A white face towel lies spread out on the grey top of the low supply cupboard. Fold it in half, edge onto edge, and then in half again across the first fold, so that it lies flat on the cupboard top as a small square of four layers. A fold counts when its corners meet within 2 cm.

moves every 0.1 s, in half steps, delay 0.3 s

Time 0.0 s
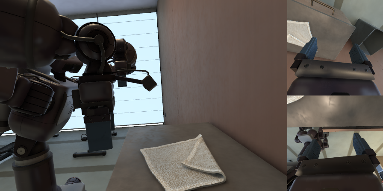C506 R479530327500600500514500401094e400469295 L474508438500600501485499599094e474476523

hold
R509504512500504500500
R522508529500512500495
R538516552500522500500
R551522570500530500494
R557524578500534500500
R560524580500534500495
R558526580500536500500
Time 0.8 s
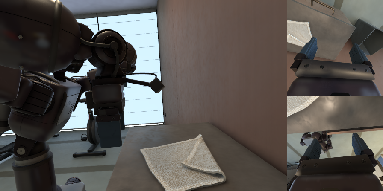C506 R484532334500600500504500400083e407471294 L474508438500600501485499599094e474476523

R555528579500536498494
R554528575500538498500
R551526571500538500500
R550526568502536500500
R548528566502536500500e581542533
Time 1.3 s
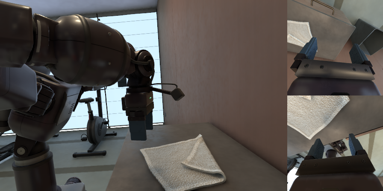C506 R499539355500600500472500404072e435482295 L474508438500600501485499599094e474476523

R545528563500536498500e576536538
R545528561500536498497e570534540
R542530557500536500497e564534541
R539530554500538500500
R536530551500538500500
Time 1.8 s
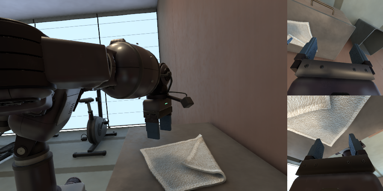C506 R512546372500600500443500418072e458494302 L474508438500600501485499599094e474476523

R535530549500536498500
R534530545500536498500
R532530543502536500500
R529528540502536500500
R526528537500534500500
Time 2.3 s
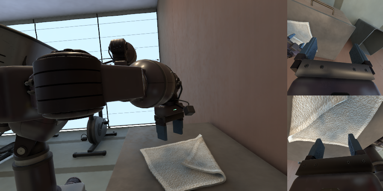C506 R522554386500600499419500441069e472502313 L474508438500600501485499599094e474476523

R520526530500530498500
R514520521500522500500
R509512510500514500500
hold
R500500502
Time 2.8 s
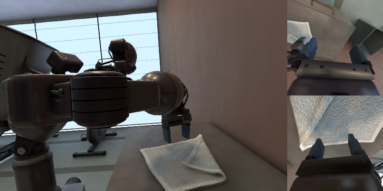C506 R528561395500600500405500468069e481509322 L474508438500600501485499599094e474476523

hold
hold
R500510500
R500526500
R500536500
R500536500
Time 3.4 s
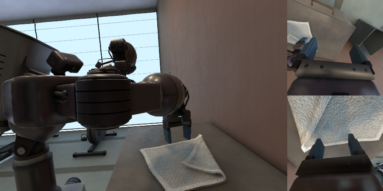C506 R529562396500600500404500472069e482510324 L474508438500600501485499599094e474476523

R500528498
R500516498
R500510498
R500510500500500500500
hold
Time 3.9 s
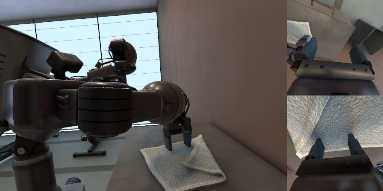C506 R529569396500600500404500472069e482513324 L474508438500600501485499599094e474476523

hold
R500508498
R500506498
R496506509
R492506527
R487506545
R483506556
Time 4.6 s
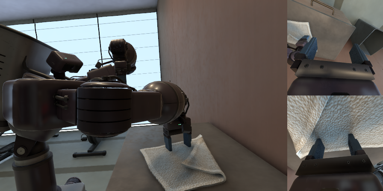C506 R529569396500600500404500472069e482514324 L474509438500600501485499599094e474476523

R482506560
R481506563
R481506556
R485506547
R491506531
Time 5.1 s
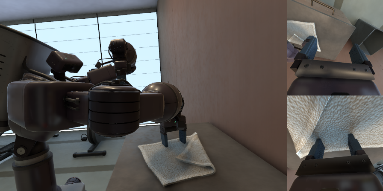C506 R527569406500600500404500472069e486516330 L474508438500600501485499599094e474476523

R496506516
hold
hold
R499482496500504500500
R499458488500510500490
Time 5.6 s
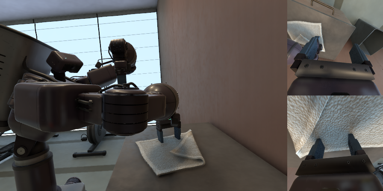C506 R524569416500600500404500472069e490518337 L474508438500600501485499599094e474476523

R501438463500522500490
R500436436500532500475
R500454413500536502500e458460434
R500478403500534502500e450466428
R501500399500532500500
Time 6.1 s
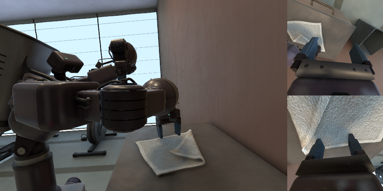C506 R524562413500600500402500479069e489514334 L474508438500600501485499599094e474476523

R500514403500530500500
R501518423500524500500
R501516446500518500500
R501512473
R501506489
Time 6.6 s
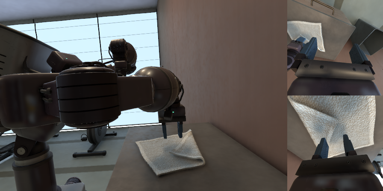C506 R524557389500600500400500509044e476507316 L474508438500600501485499599094e474476523

hold
hold
R498502500
R494512500
R490522501
R488530501
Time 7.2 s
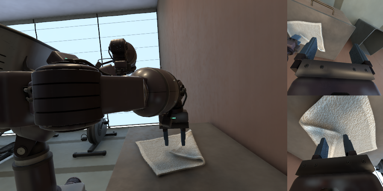C506 R524559381500600500401500517044e472506312 L474508438500600501485499599094e475476523

R488534501500502502500
R492532500
R496526499500500500500
R500516500
hold
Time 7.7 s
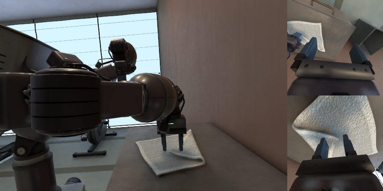C506 R521564381500600500402500517044e471508311 L474508438500600501485499599094e474476523

R500506500
hold
hold
R500504500
hold
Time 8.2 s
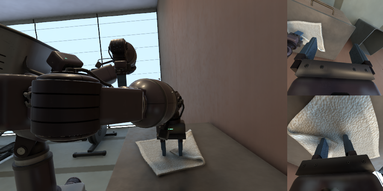C506 R521568381500600500402500517044e471510311 L474508438500600501485499599094e474476523

R500504500500500500489
R500502500
hold
hold
R498504500500500502490
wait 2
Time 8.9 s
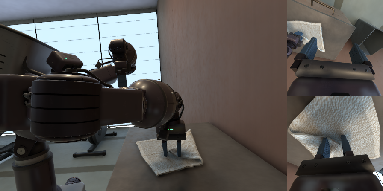C506 R521568381501600500402501518033e471510311 L474508438500600501485499599094e475476523

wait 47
R500504500500500500490
hold
hold
hold
R498504500499500502495
hold
R500504500500500502494
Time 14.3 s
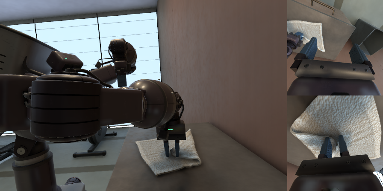C506 R521568381501600500402501518016e471510311 L474508438500600501485499599094e474476523

R500504498500500500494
hold
hold
hold
hold
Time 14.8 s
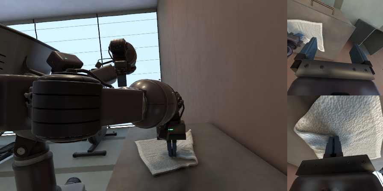C506 R521568381500600500402500518003e471510312 L474508438500600501485499599094e474476523

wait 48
R512482497500500502500
R527464493501500504500
R551452491501500506500
R565454489500500508500
R578466488501500510500
R581482487501500512500
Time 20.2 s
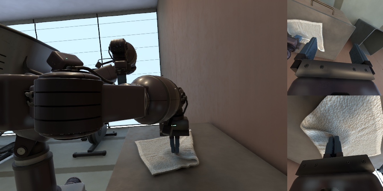C506 R525564381499600501402499518003e472509312 L474508438500600501485499599094e475476523

R585496484501498512500
R585508484503500512500
R583522485502500510500e542514559
R577532486500500506500
R563536490499500504500
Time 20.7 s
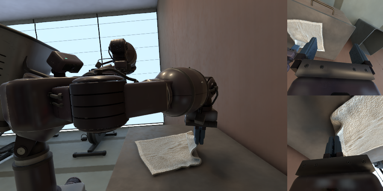C506 R545558377489599502402488517003e481510322 L474508438500600501485499599094e474476523

R546534492499500502531
R525520494
R510508498
hold
hold
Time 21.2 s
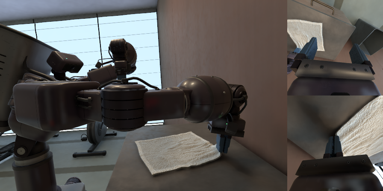C506 R561565374483599503403483518003e490515336 L474508438500600501485499599094e475476523

R500502500
hold
hold
hold
hold
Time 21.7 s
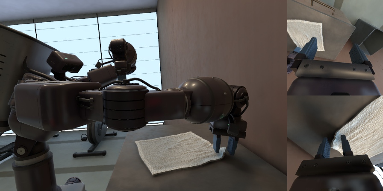C506 R562566374484599503403483517034e490516337 L474508438500600501485499599094e474476523

hold
R502492500 L522510498500490500500
R506482499 L545518497500480500488
R508474500501496498500 L567530495500472500500
R508472500501492498500 L577536495500466500476
R508470498501490496500 L581538494500462500500
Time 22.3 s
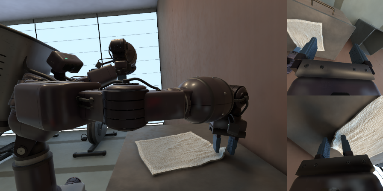C506 R561565374484599502403483518034e490515337 L475509438500600501483499599094e475476523

R506472499499490496500 L580538492500460500466
R504474499499490496500 L579540492500460498500e510516481
R504478499501490496500 L577540493500462498483e509514479
R504482499501490496500 L573540494500462498500
R502486501501488498500 L571540494500462500490
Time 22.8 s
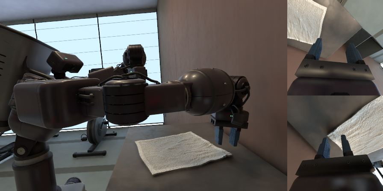C506 R563558374486599502402486511034e491512337 L494517436499600501454499589062e477482519

R500488502500488498500 L569540495500462500500
R500490502499490496500 L567542495500460500500
R500492500501490496500 L562542492500460498500
R500494500501490496500 L561542495500462498500
R500500500499490496500 L557540496500462498500
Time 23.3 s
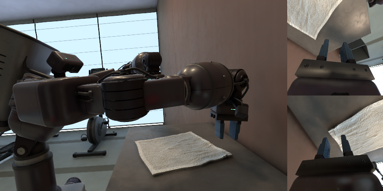C506 R564553374489599501401489501034e491510337 L513528435499600501427499568035e480487513

R500502500499490496500 L554542494500462498500
R498504500501490496500 L552542495500462498500
R498506500501488496500 L550544495500462500500
R499510502501488498500 L547542496498460500500
R499512502501490498500 L545544497498460499500
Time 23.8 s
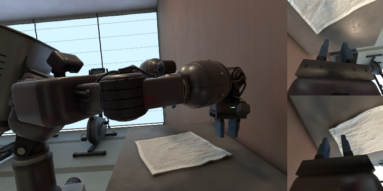C506 R564552374493600500401493493034e490510336 L529539433500600501408499539035e482493505

R499514502499490496500 L543544497500462498500
R500516500499490496500 L540544496500462500500
R500520502501490496500 L536542495500462500500
R500522502501490496500 L532542498500464500500
R500518502501492498500 L526534497500472498500
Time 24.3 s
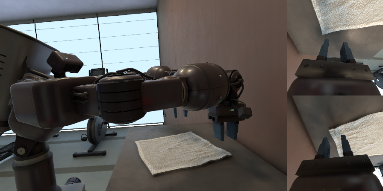C506 R564555374496600500402496483034e489511334 L541550432500600500400500505035e483500496

R500512500500494498500e498498499 L518524499500480498500
R500506500 L508512500500488500500
R500502500 L502504500
hold
hold
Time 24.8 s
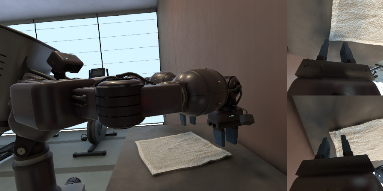C506 R564559374499600500403499475034e488512333 L548559431500600500403500477035e483506488

R500502500 L500502500
R496510501 L498510499
R492524502 L495524497
R492538502500498500500 L495538495
R495542503 L497540497500498500500
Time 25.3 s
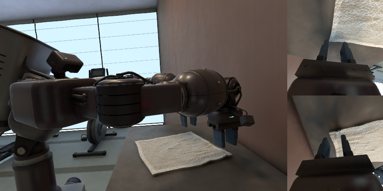C506 R564560374499600500403499475034e488512333 L549560431499600500403499475035e483507487

R497536503 L497534497
R497528503 L498526499
R498520500 L500518500502500500500
R498516500 L500512500
R500514500
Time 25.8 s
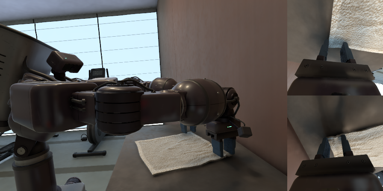C506 R562568375499600500403499474034e488516332 L548568431500600499403500474035e483511487

hold
R500512500
R500510500502500501500 L500506500
R500508500
R500506500502500501490 L500506500504502501490
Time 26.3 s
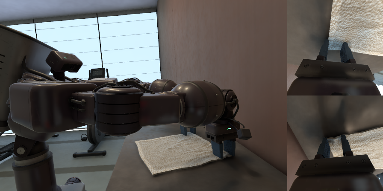C506 R562569375500600499403500474034e488517333 L548570430501600498404500474035e482512487

R500506500502500501490
R500504500502500501490 L500504500
hold
hold
R500506500500500500500 L500504502
hold
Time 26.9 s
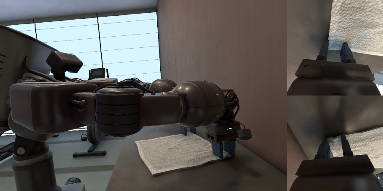C506 R562569375499600500404499474034e488517333 L548570430500600498403500474035e483512487

hold
R500506502500500500493 L500506500504500501490
L500506500504500501490
R500508502 L500506500504500501503
L500508500
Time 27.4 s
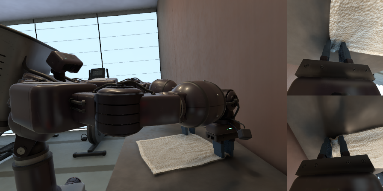C506 R562569375499600500404499474024e488517332 L548570431501600498403500474025e483512487

R500508502500500500491 L500508500504500501494
R500508502500500500491
R500510502
hold
hold
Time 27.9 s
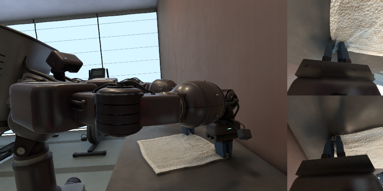C506 R562569375500600500403499474008e488517333 L548570431501600498404501474018e483512487

hold
R500508502 L500510500505502503495
L500508500505502503495
hold
hold
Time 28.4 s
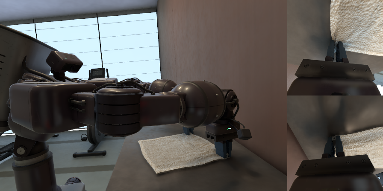C506 R562569375500600500403500474008e488517333 L548570431501600498404500473005e483512487

L502508501
hold
hold
hold
L500508500502500501490
hold
L502506501
L502508501
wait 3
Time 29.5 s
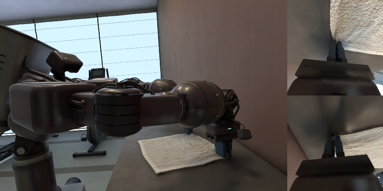C506 R562569375500600500403500474008e488517332 L547569430500600498403500474004e483512487

R500510502
hold
hold
hold
hold
hold
hold
hold
hold
hold
hold
hold
hold
L502508501
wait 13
L500510500
hold
hold
L502508501
hold
hold
hold
hold
L502510501
hold
hold
hold
hold
hold
hold
R491490498501500498500 L493488498503500497500
R481468497502500493500 L483468496506500492500
R465446492503500487500 L469446491507500486500
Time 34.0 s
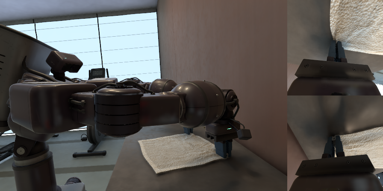C506 R562569375500600500403500474008e488517332 L548569430500600499403500474004e483512487

R452434490503500481500 L456436489508500482500
R439442487506498476500 L444442483509500479500
R434460484506498476500 L437458481509500479500
R428474484506498476500 L431474483511500477500
R421480483506500474500 L428484484511498477500
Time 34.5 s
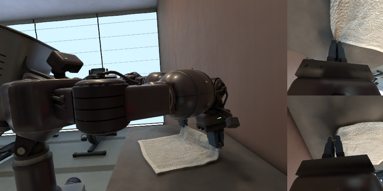C506 R554558373511599503404511475008e481512323 L540558429512599502404512474004e483504495

R417492482506500476500e418454437 L425496480511498477500
R417504482505498478500 L425508480512498481500
R419520484504498483495 L428524484511498485500
R422526485505498486500 L432530484509496487500
R435526488504498491500 L445532487
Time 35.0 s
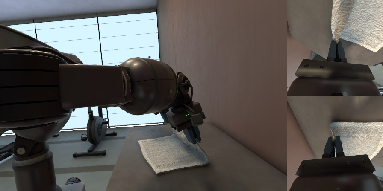C506 R535552368532594508409533476007e462502304 L522552424533594507409534476004e482492502

R452522492 L461528492508496498500
R477514498 L481522497
R492506502500496498500
hold
hold
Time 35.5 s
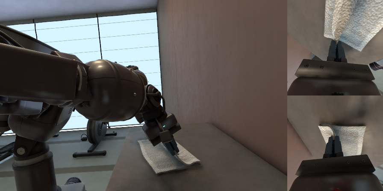C506 R519558365539591510411541478004e447494296 L507557420542590508412543478004e482492500

R500498502
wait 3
R485508500500496494500 L487518497506494500500
R472518497502496491500 L474530494508494498500
R466524496502496491500 L467536494
R473522499502496491500 L474534496510496499500
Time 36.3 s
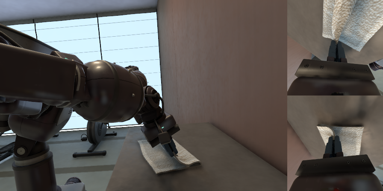C506 R519558364540591510412541477004e446494296 L507558420542590508412543478004e482492499

R482518501502496493500 L485530498
R490508502503496495526 L496520499509494502527
R497500503 L502512501
R499498504
L505508503511494501500
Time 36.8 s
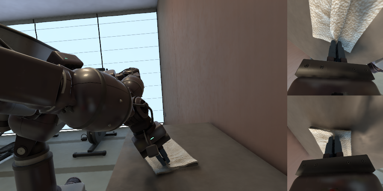C506 R512564363544589511414545477004e442492295 L500564418545589507414545478004e483495497

hold
hold
R499496504501498498500
hold
hold
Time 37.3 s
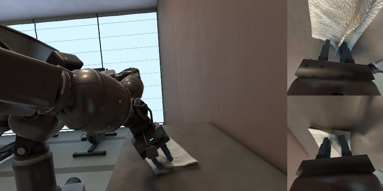C506 R512565363544589511414546476030e442492295 L499565418546589508414546478031e483495496

hold
R490480502500492500500 L495490503510494506500
R484468500498486500500 L485474504508494508500
R479460499496476501500 L480464509509494510500
R483466498492468502500 L481464515507494513500
R489472499491462504500 L483466521503494514500e496474517
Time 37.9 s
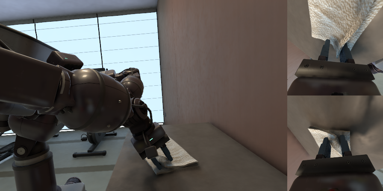C506 R512564363544589511414545476030e441491294 L499564418545589508414545478031e483495497

R495478497489462507503 L480462526502496514523
R497478497489462505500 L479458532499498513500
R500480498489464505504 L480460536499500511540
R502484500487464507500 L484462541499500511540
R504488501487464507500 L484462543497500513540
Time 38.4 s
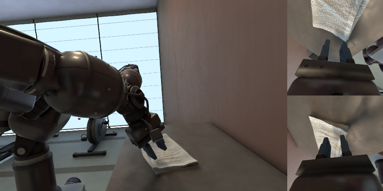C506 R508556363537592516422540451030e436485294 L494554422537592510411538476031e482489501

R506490500489464505500 L484462550497500513540
R506490500489464505500 L482464552497500511535
R508494500489464507500 L483466556499500511500
R510498499489464507500 L486468557499498511500
R513500501489464507500 L486470559497498511500e473484565
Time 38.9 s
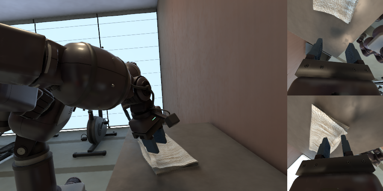C506 R508552363527595517441530425034e438485294 L489544433527596508407528476071e479484514

R513500501487464505500 L485470562497500511500
R513502501487464505500 L483470564497500511500
R515506500489466507500 L483474564499500511500
R515508500489466507500e530516511 L484478566499500511500
R512510499489464505500 L483480564499500511500
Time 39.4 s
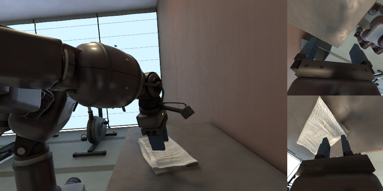C506 R511551363516598514467519407034e443490296 L485536448518598506405519475094e473480531

R511510501489464505500 L483482564497500511500
R510514499489464507500 L483484564497500511500e454496561
R510518499489466507500 L483488562497500511500e453496558
R510516498489468505500 L481492556499500511500
R506514499491474504500 L482496544498500509500
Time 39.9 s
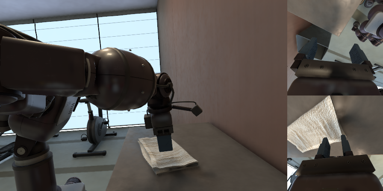C506 R514553363508599508497508400034e450494298 L480530465509600503404509474094e463480548

R504510499493480504500 L490498532500500506500
R502506500 L494500516
L497500505500500502500
hold
hold
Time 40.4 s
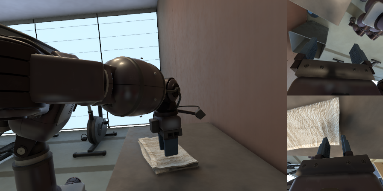C506 R516557363501600501523501403034e456499300 L476528478501600501403501474094e453480560

R500504502
R501514510 L500500500
R501524518
R502534522
R503540518500502500500
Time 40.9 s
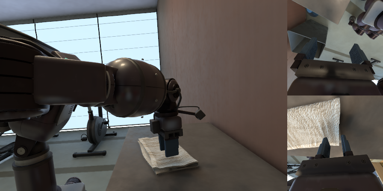C506 R516557363501600500524500403034e456499301 L476528478500600501403500474094e453480561

R501538512
R499530504
R500518502
R500510500
R500508500
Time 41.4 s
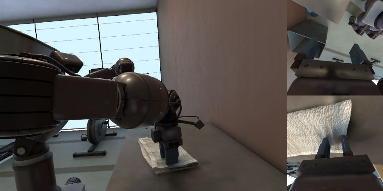C506 R516566367501600500523500403034e460504302 L476528478500600501403500474094e453480561

hold
R500506500
R500506500500500500490
R500506500500500500490
R500506500500500500490
hold
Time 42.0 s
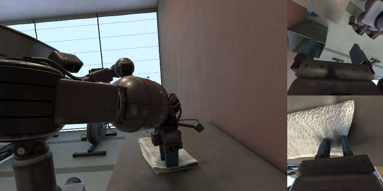C506 R516568367501600500523500403034e460506303 L476528478500600501403500474094e453480561

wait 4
R500506500500500500495
R500506500500500500503
R500506500500500500493
hold
hold
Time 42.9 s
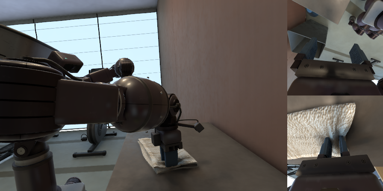C506 R516568367502600500523500403024e460506303 L476528478500600501403500474094e453480561

hold
R500506498500500502491
R500506498500500502491
hold
hold
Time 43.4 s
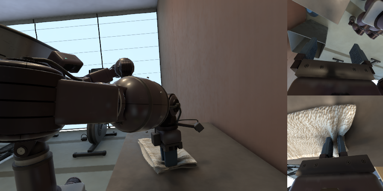C506 R516568367502600500523500403017e460506303 L476528478500600501403500474094e453480561

hold
hold
R500508498
hold
R500506498 L502500500
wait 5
R500508498
hold
hold
R500506498
hold
R500508498
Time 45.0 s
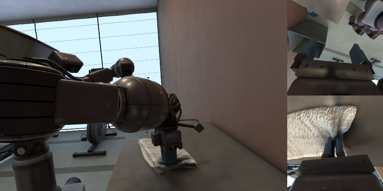C506 R516568367501600501523500403009e460506303 L476528478500600501403500474094e453480561

hold
R500506498
hold
hold
R500508498
hold
hold
R500506498
hold
R500508498
hold
hold
R500506498
hold
R500508498
hold
hold
R500506498
hold
R500508498
hold
hold
R500506498
hold
R500508498
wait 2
R500506498
hold
R500508498
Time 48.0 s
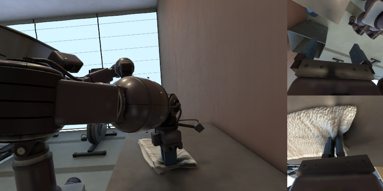C506 R516568367501600501523500403009e460506303 L476528478500600501403500474094e453480561

hold
hold
R500506498
hold
R500508498
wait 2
R498484507496500499500
R496460516491500498500
R493436531485498498500
R488426542479498497500
R486434557472496495500
R484448568467496494500
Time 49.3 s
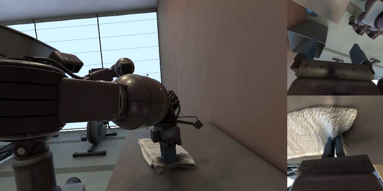C506 R516565369502600498523497403009e461505303 L476528478500600501403500474094e453480561

R481468577467496494500e578508577
R480486582468496496500e579490589
R478508584472496497500e574476595
R480524582479498497500e563468593
R483534564487500497500e547474577
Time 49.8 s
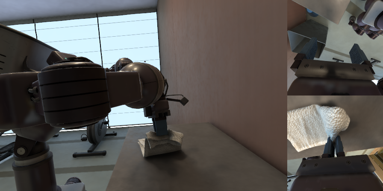C506 R512550384506596474525473407008e476506316 L476528478500600501403500474094e453480561

R489530544493500498500e530482554
R493520522e515492527
hold
hold
hold
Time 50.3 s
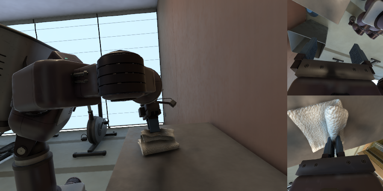C506 R507555402510590458526457413008e490499337 L476528478500600501403500474094e453480561

hold
R500502500
hold
hold
hold
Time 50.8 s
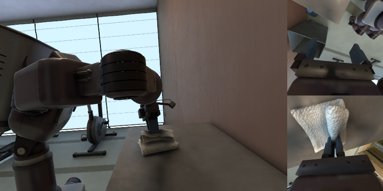C506 R507556403510590459526457413008e491499338 L476528478500600501403500474094e453480561

R499512511498500500500e506494515
R497520519496500501500e512488532
R496524524496500499500e515496535
R495524520496500499500
R497520513
R500512506498500500522
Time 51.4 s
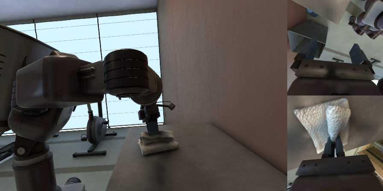C506 R507558405509590457526456414008e492498341 L476528478500600501403500474094e453480561

hold
hold
hold
hold
hold
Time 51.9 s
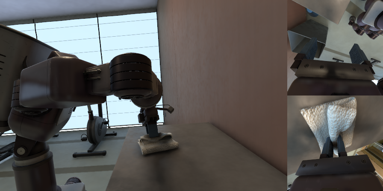C506 R506562408509589455526454415022e494500345 L476528478500600501403500474094e453480561

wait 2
R502484508504500501500
R503466514509500502500
R511456518517500504500
R520458520526500506500
R531468517533500508500
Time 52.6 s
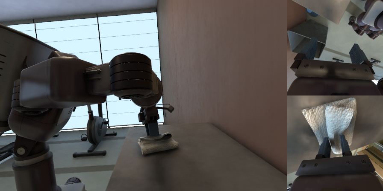C506 R507560409509590457526456414030e494499345 L476528478500600501403500474094e453480561

R536478513533500508500
R539494508533500508500
R539508508533500508500
R538528505529500507500e490518478
R534542504522500505500
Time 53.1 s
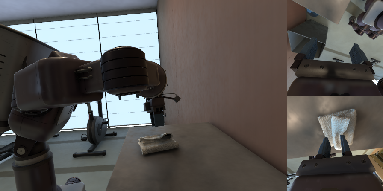C506 R513551413504598480528480406030e491497339 L476528478500600501403500474094e453480561

R525550502513500501500
R516550500
R508546498
R502538500500500500500
R500524500
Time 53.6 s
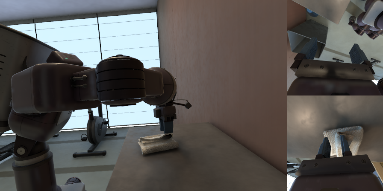C506 R522560414500600500528500404030e489502335 L476528478500600501403500474094e453480561

hold
hold
R498480499
R491452498
R473424501
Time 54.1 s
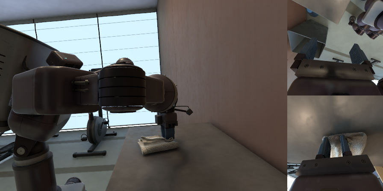C506 R522566414500600500528500404030e490506335 L476528478500600501403500474094e453480561

R453412502500500500537e486452485
R433414503e483450484
R418430503500500500540e483458482
R408448503500500500540e485468481
R408458503500500500540
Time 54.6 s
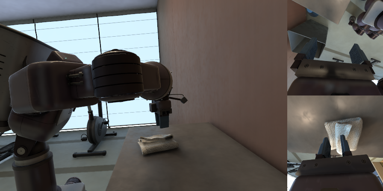C506 R516550414500600500528500404030e488500333 L476528478500600501403500474094e453480561

R422468502500500502532
R440480501
R469492500
R490498501
hold
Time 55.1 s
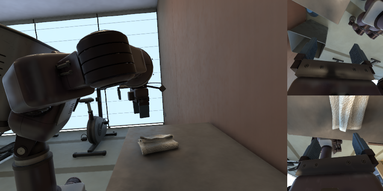C506 R494538415500600500528500404094e484491329 L476528478500600501403500474094e453480561

hold
hold
hold
R500502502
hold
R499500502
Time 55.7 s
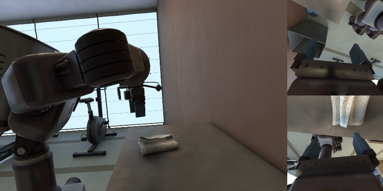C506 R491538415499600500528500404094e484491328 L476528478500600501403500474094e453480561

hold
hold
hold
R522516496500502500500
R545534490
R564552485500504500500
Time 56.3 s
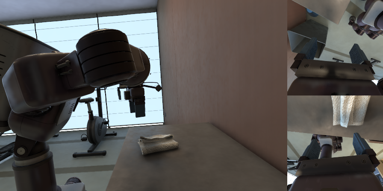C506 R491538415499600500528500404094e484491329 L476528478500600501403500474094e453480561

R573556485500506500500
R565548487
R547536490500502498500e503512503
R525520494500502498500
hold
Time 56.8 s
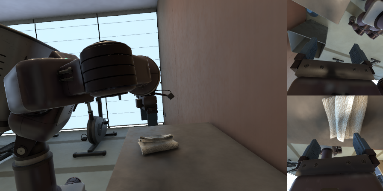C506 R505548412499600500525500403094e485496328 L476528478500600501403500474094e453480561

hold
hold
R500516500
R500532500
R498542500
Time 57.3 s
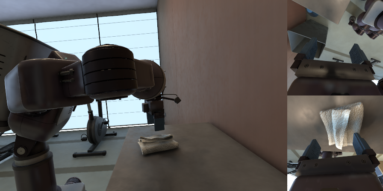C506 R510552411500600500524500403094e485498329 L476528478500600501403500474094e453480561

R500540500
R499532502
R499522504
R497512511
R496504517
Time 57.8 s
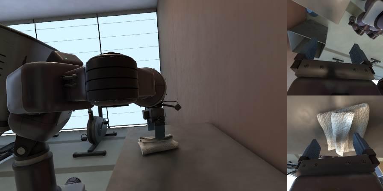C506 R510560411500600500524500403094e486502329 L476528478500600501403500474094e453480561

R494500524
R493496531
R491492537
R490486540
R488482542e520490536
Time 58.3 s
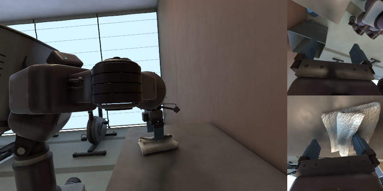C506 R508562415500600500524500403094e487504332 L476528478500600501403500474094e453480561

R489480544
R489480546
R488478542
R484470533
R479464524
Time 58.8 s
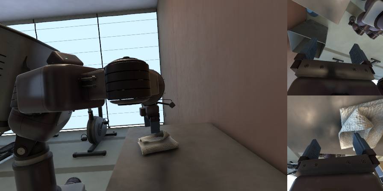C506 R506558426500600500524500403094e492503340 L476528478500600501403500474094e453480561

R473460509
R470464497
R480476495
hold
hold
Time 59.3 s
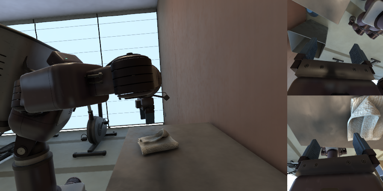C506 R500550432500600500524500403094e495500347 L476528478500600501403500474094e453480561

hold
R500500498
hold
R500500498
R500500498
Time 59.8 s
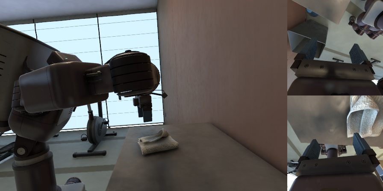C506 R499548432500600500524500403094e494498346 L476528478500600501403500474094e453480561

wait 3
R500500500
R503498489
R510496468502500501500
R518500448504500501500
R524506432507500502500e464496431
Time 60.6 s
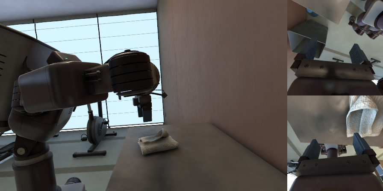C506 R499548432500600500524500403094e494498345 L476528478500600501403500474094e453480561

R525518429509500502500e459500428
R522536434509500502500e460510434
R516550448509500502500
R510554468507500502500
R504546484504500501500
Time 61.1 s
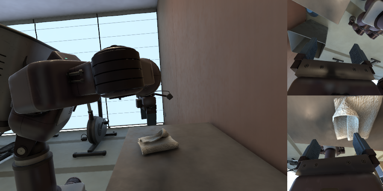C506 R503549419498600505524505403094e487498332 L476528478500600501403500474094e453480561

R501534496
R498522500
R500512506
R499504511
R496500517
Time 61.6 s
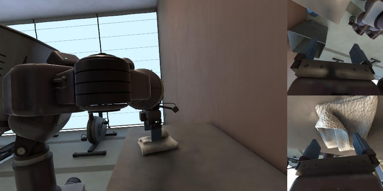C506 R506560411497599510524510403094e482503324 L476528478500600501403500474094e453480561

R492500525
R490500534
R490500540
R491498544
R491496544e522500536
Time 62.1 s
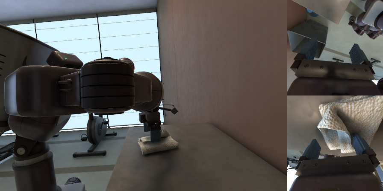C506 R505562414497600510524510403094e484504327 L476528478500600501403500474094e453480561

R489494544e520498536
R489492544e520498536
R490488542
R490478534
R488458519496500499500
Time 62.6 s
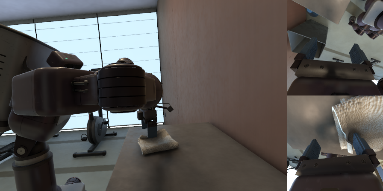C506 R502561425497600509524510403094e490506336 L476528478500600501403500474094e453480561

R486438493491500498500
R482432463489500497500
R482440439491500498500
R483450426493500498500
R486462429494500500500
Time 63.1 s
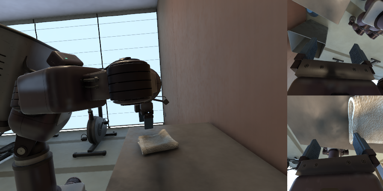C506 R499553431498600506524507403094e493502342 L476528478500600501403500474094e453480561

R488474445
R493486467496500501500e478482472
R498496484
hold
hold
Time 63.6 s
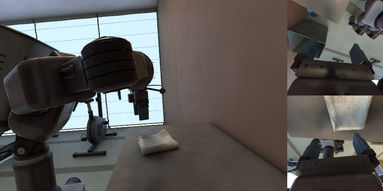C506 R495541415500600501524501403094e485494329 L476528478500600501403500474094e453480561

hold
hold
hold
R500500502
R501500504
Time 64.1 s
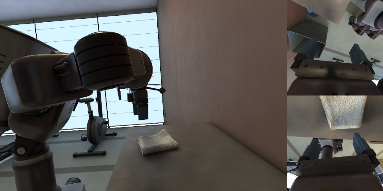C506 R495540413499600500524500403094e483492328 L476528478500600501403500474094e453480561

R500500502
hold
hold
hold
hold
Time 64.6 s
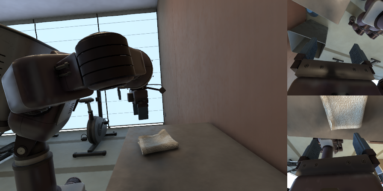C506 R495540414499600500524500403094e484492328 L476528478500600501403500474094e453480561

hold
hold
hold
hold
hold
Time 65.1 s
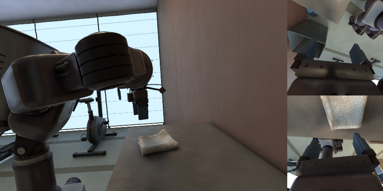C506 R495540413499600500524500403094e483492328 L476528478500600501403500474094e453480561

hold
hold
hold
hold
hold
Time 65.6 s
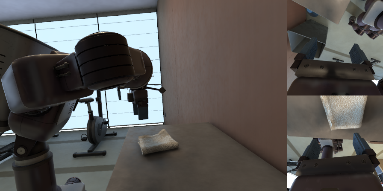C506 R495540413499600500524500403094e483492328 L476528478500600501403500474094e453480561

done
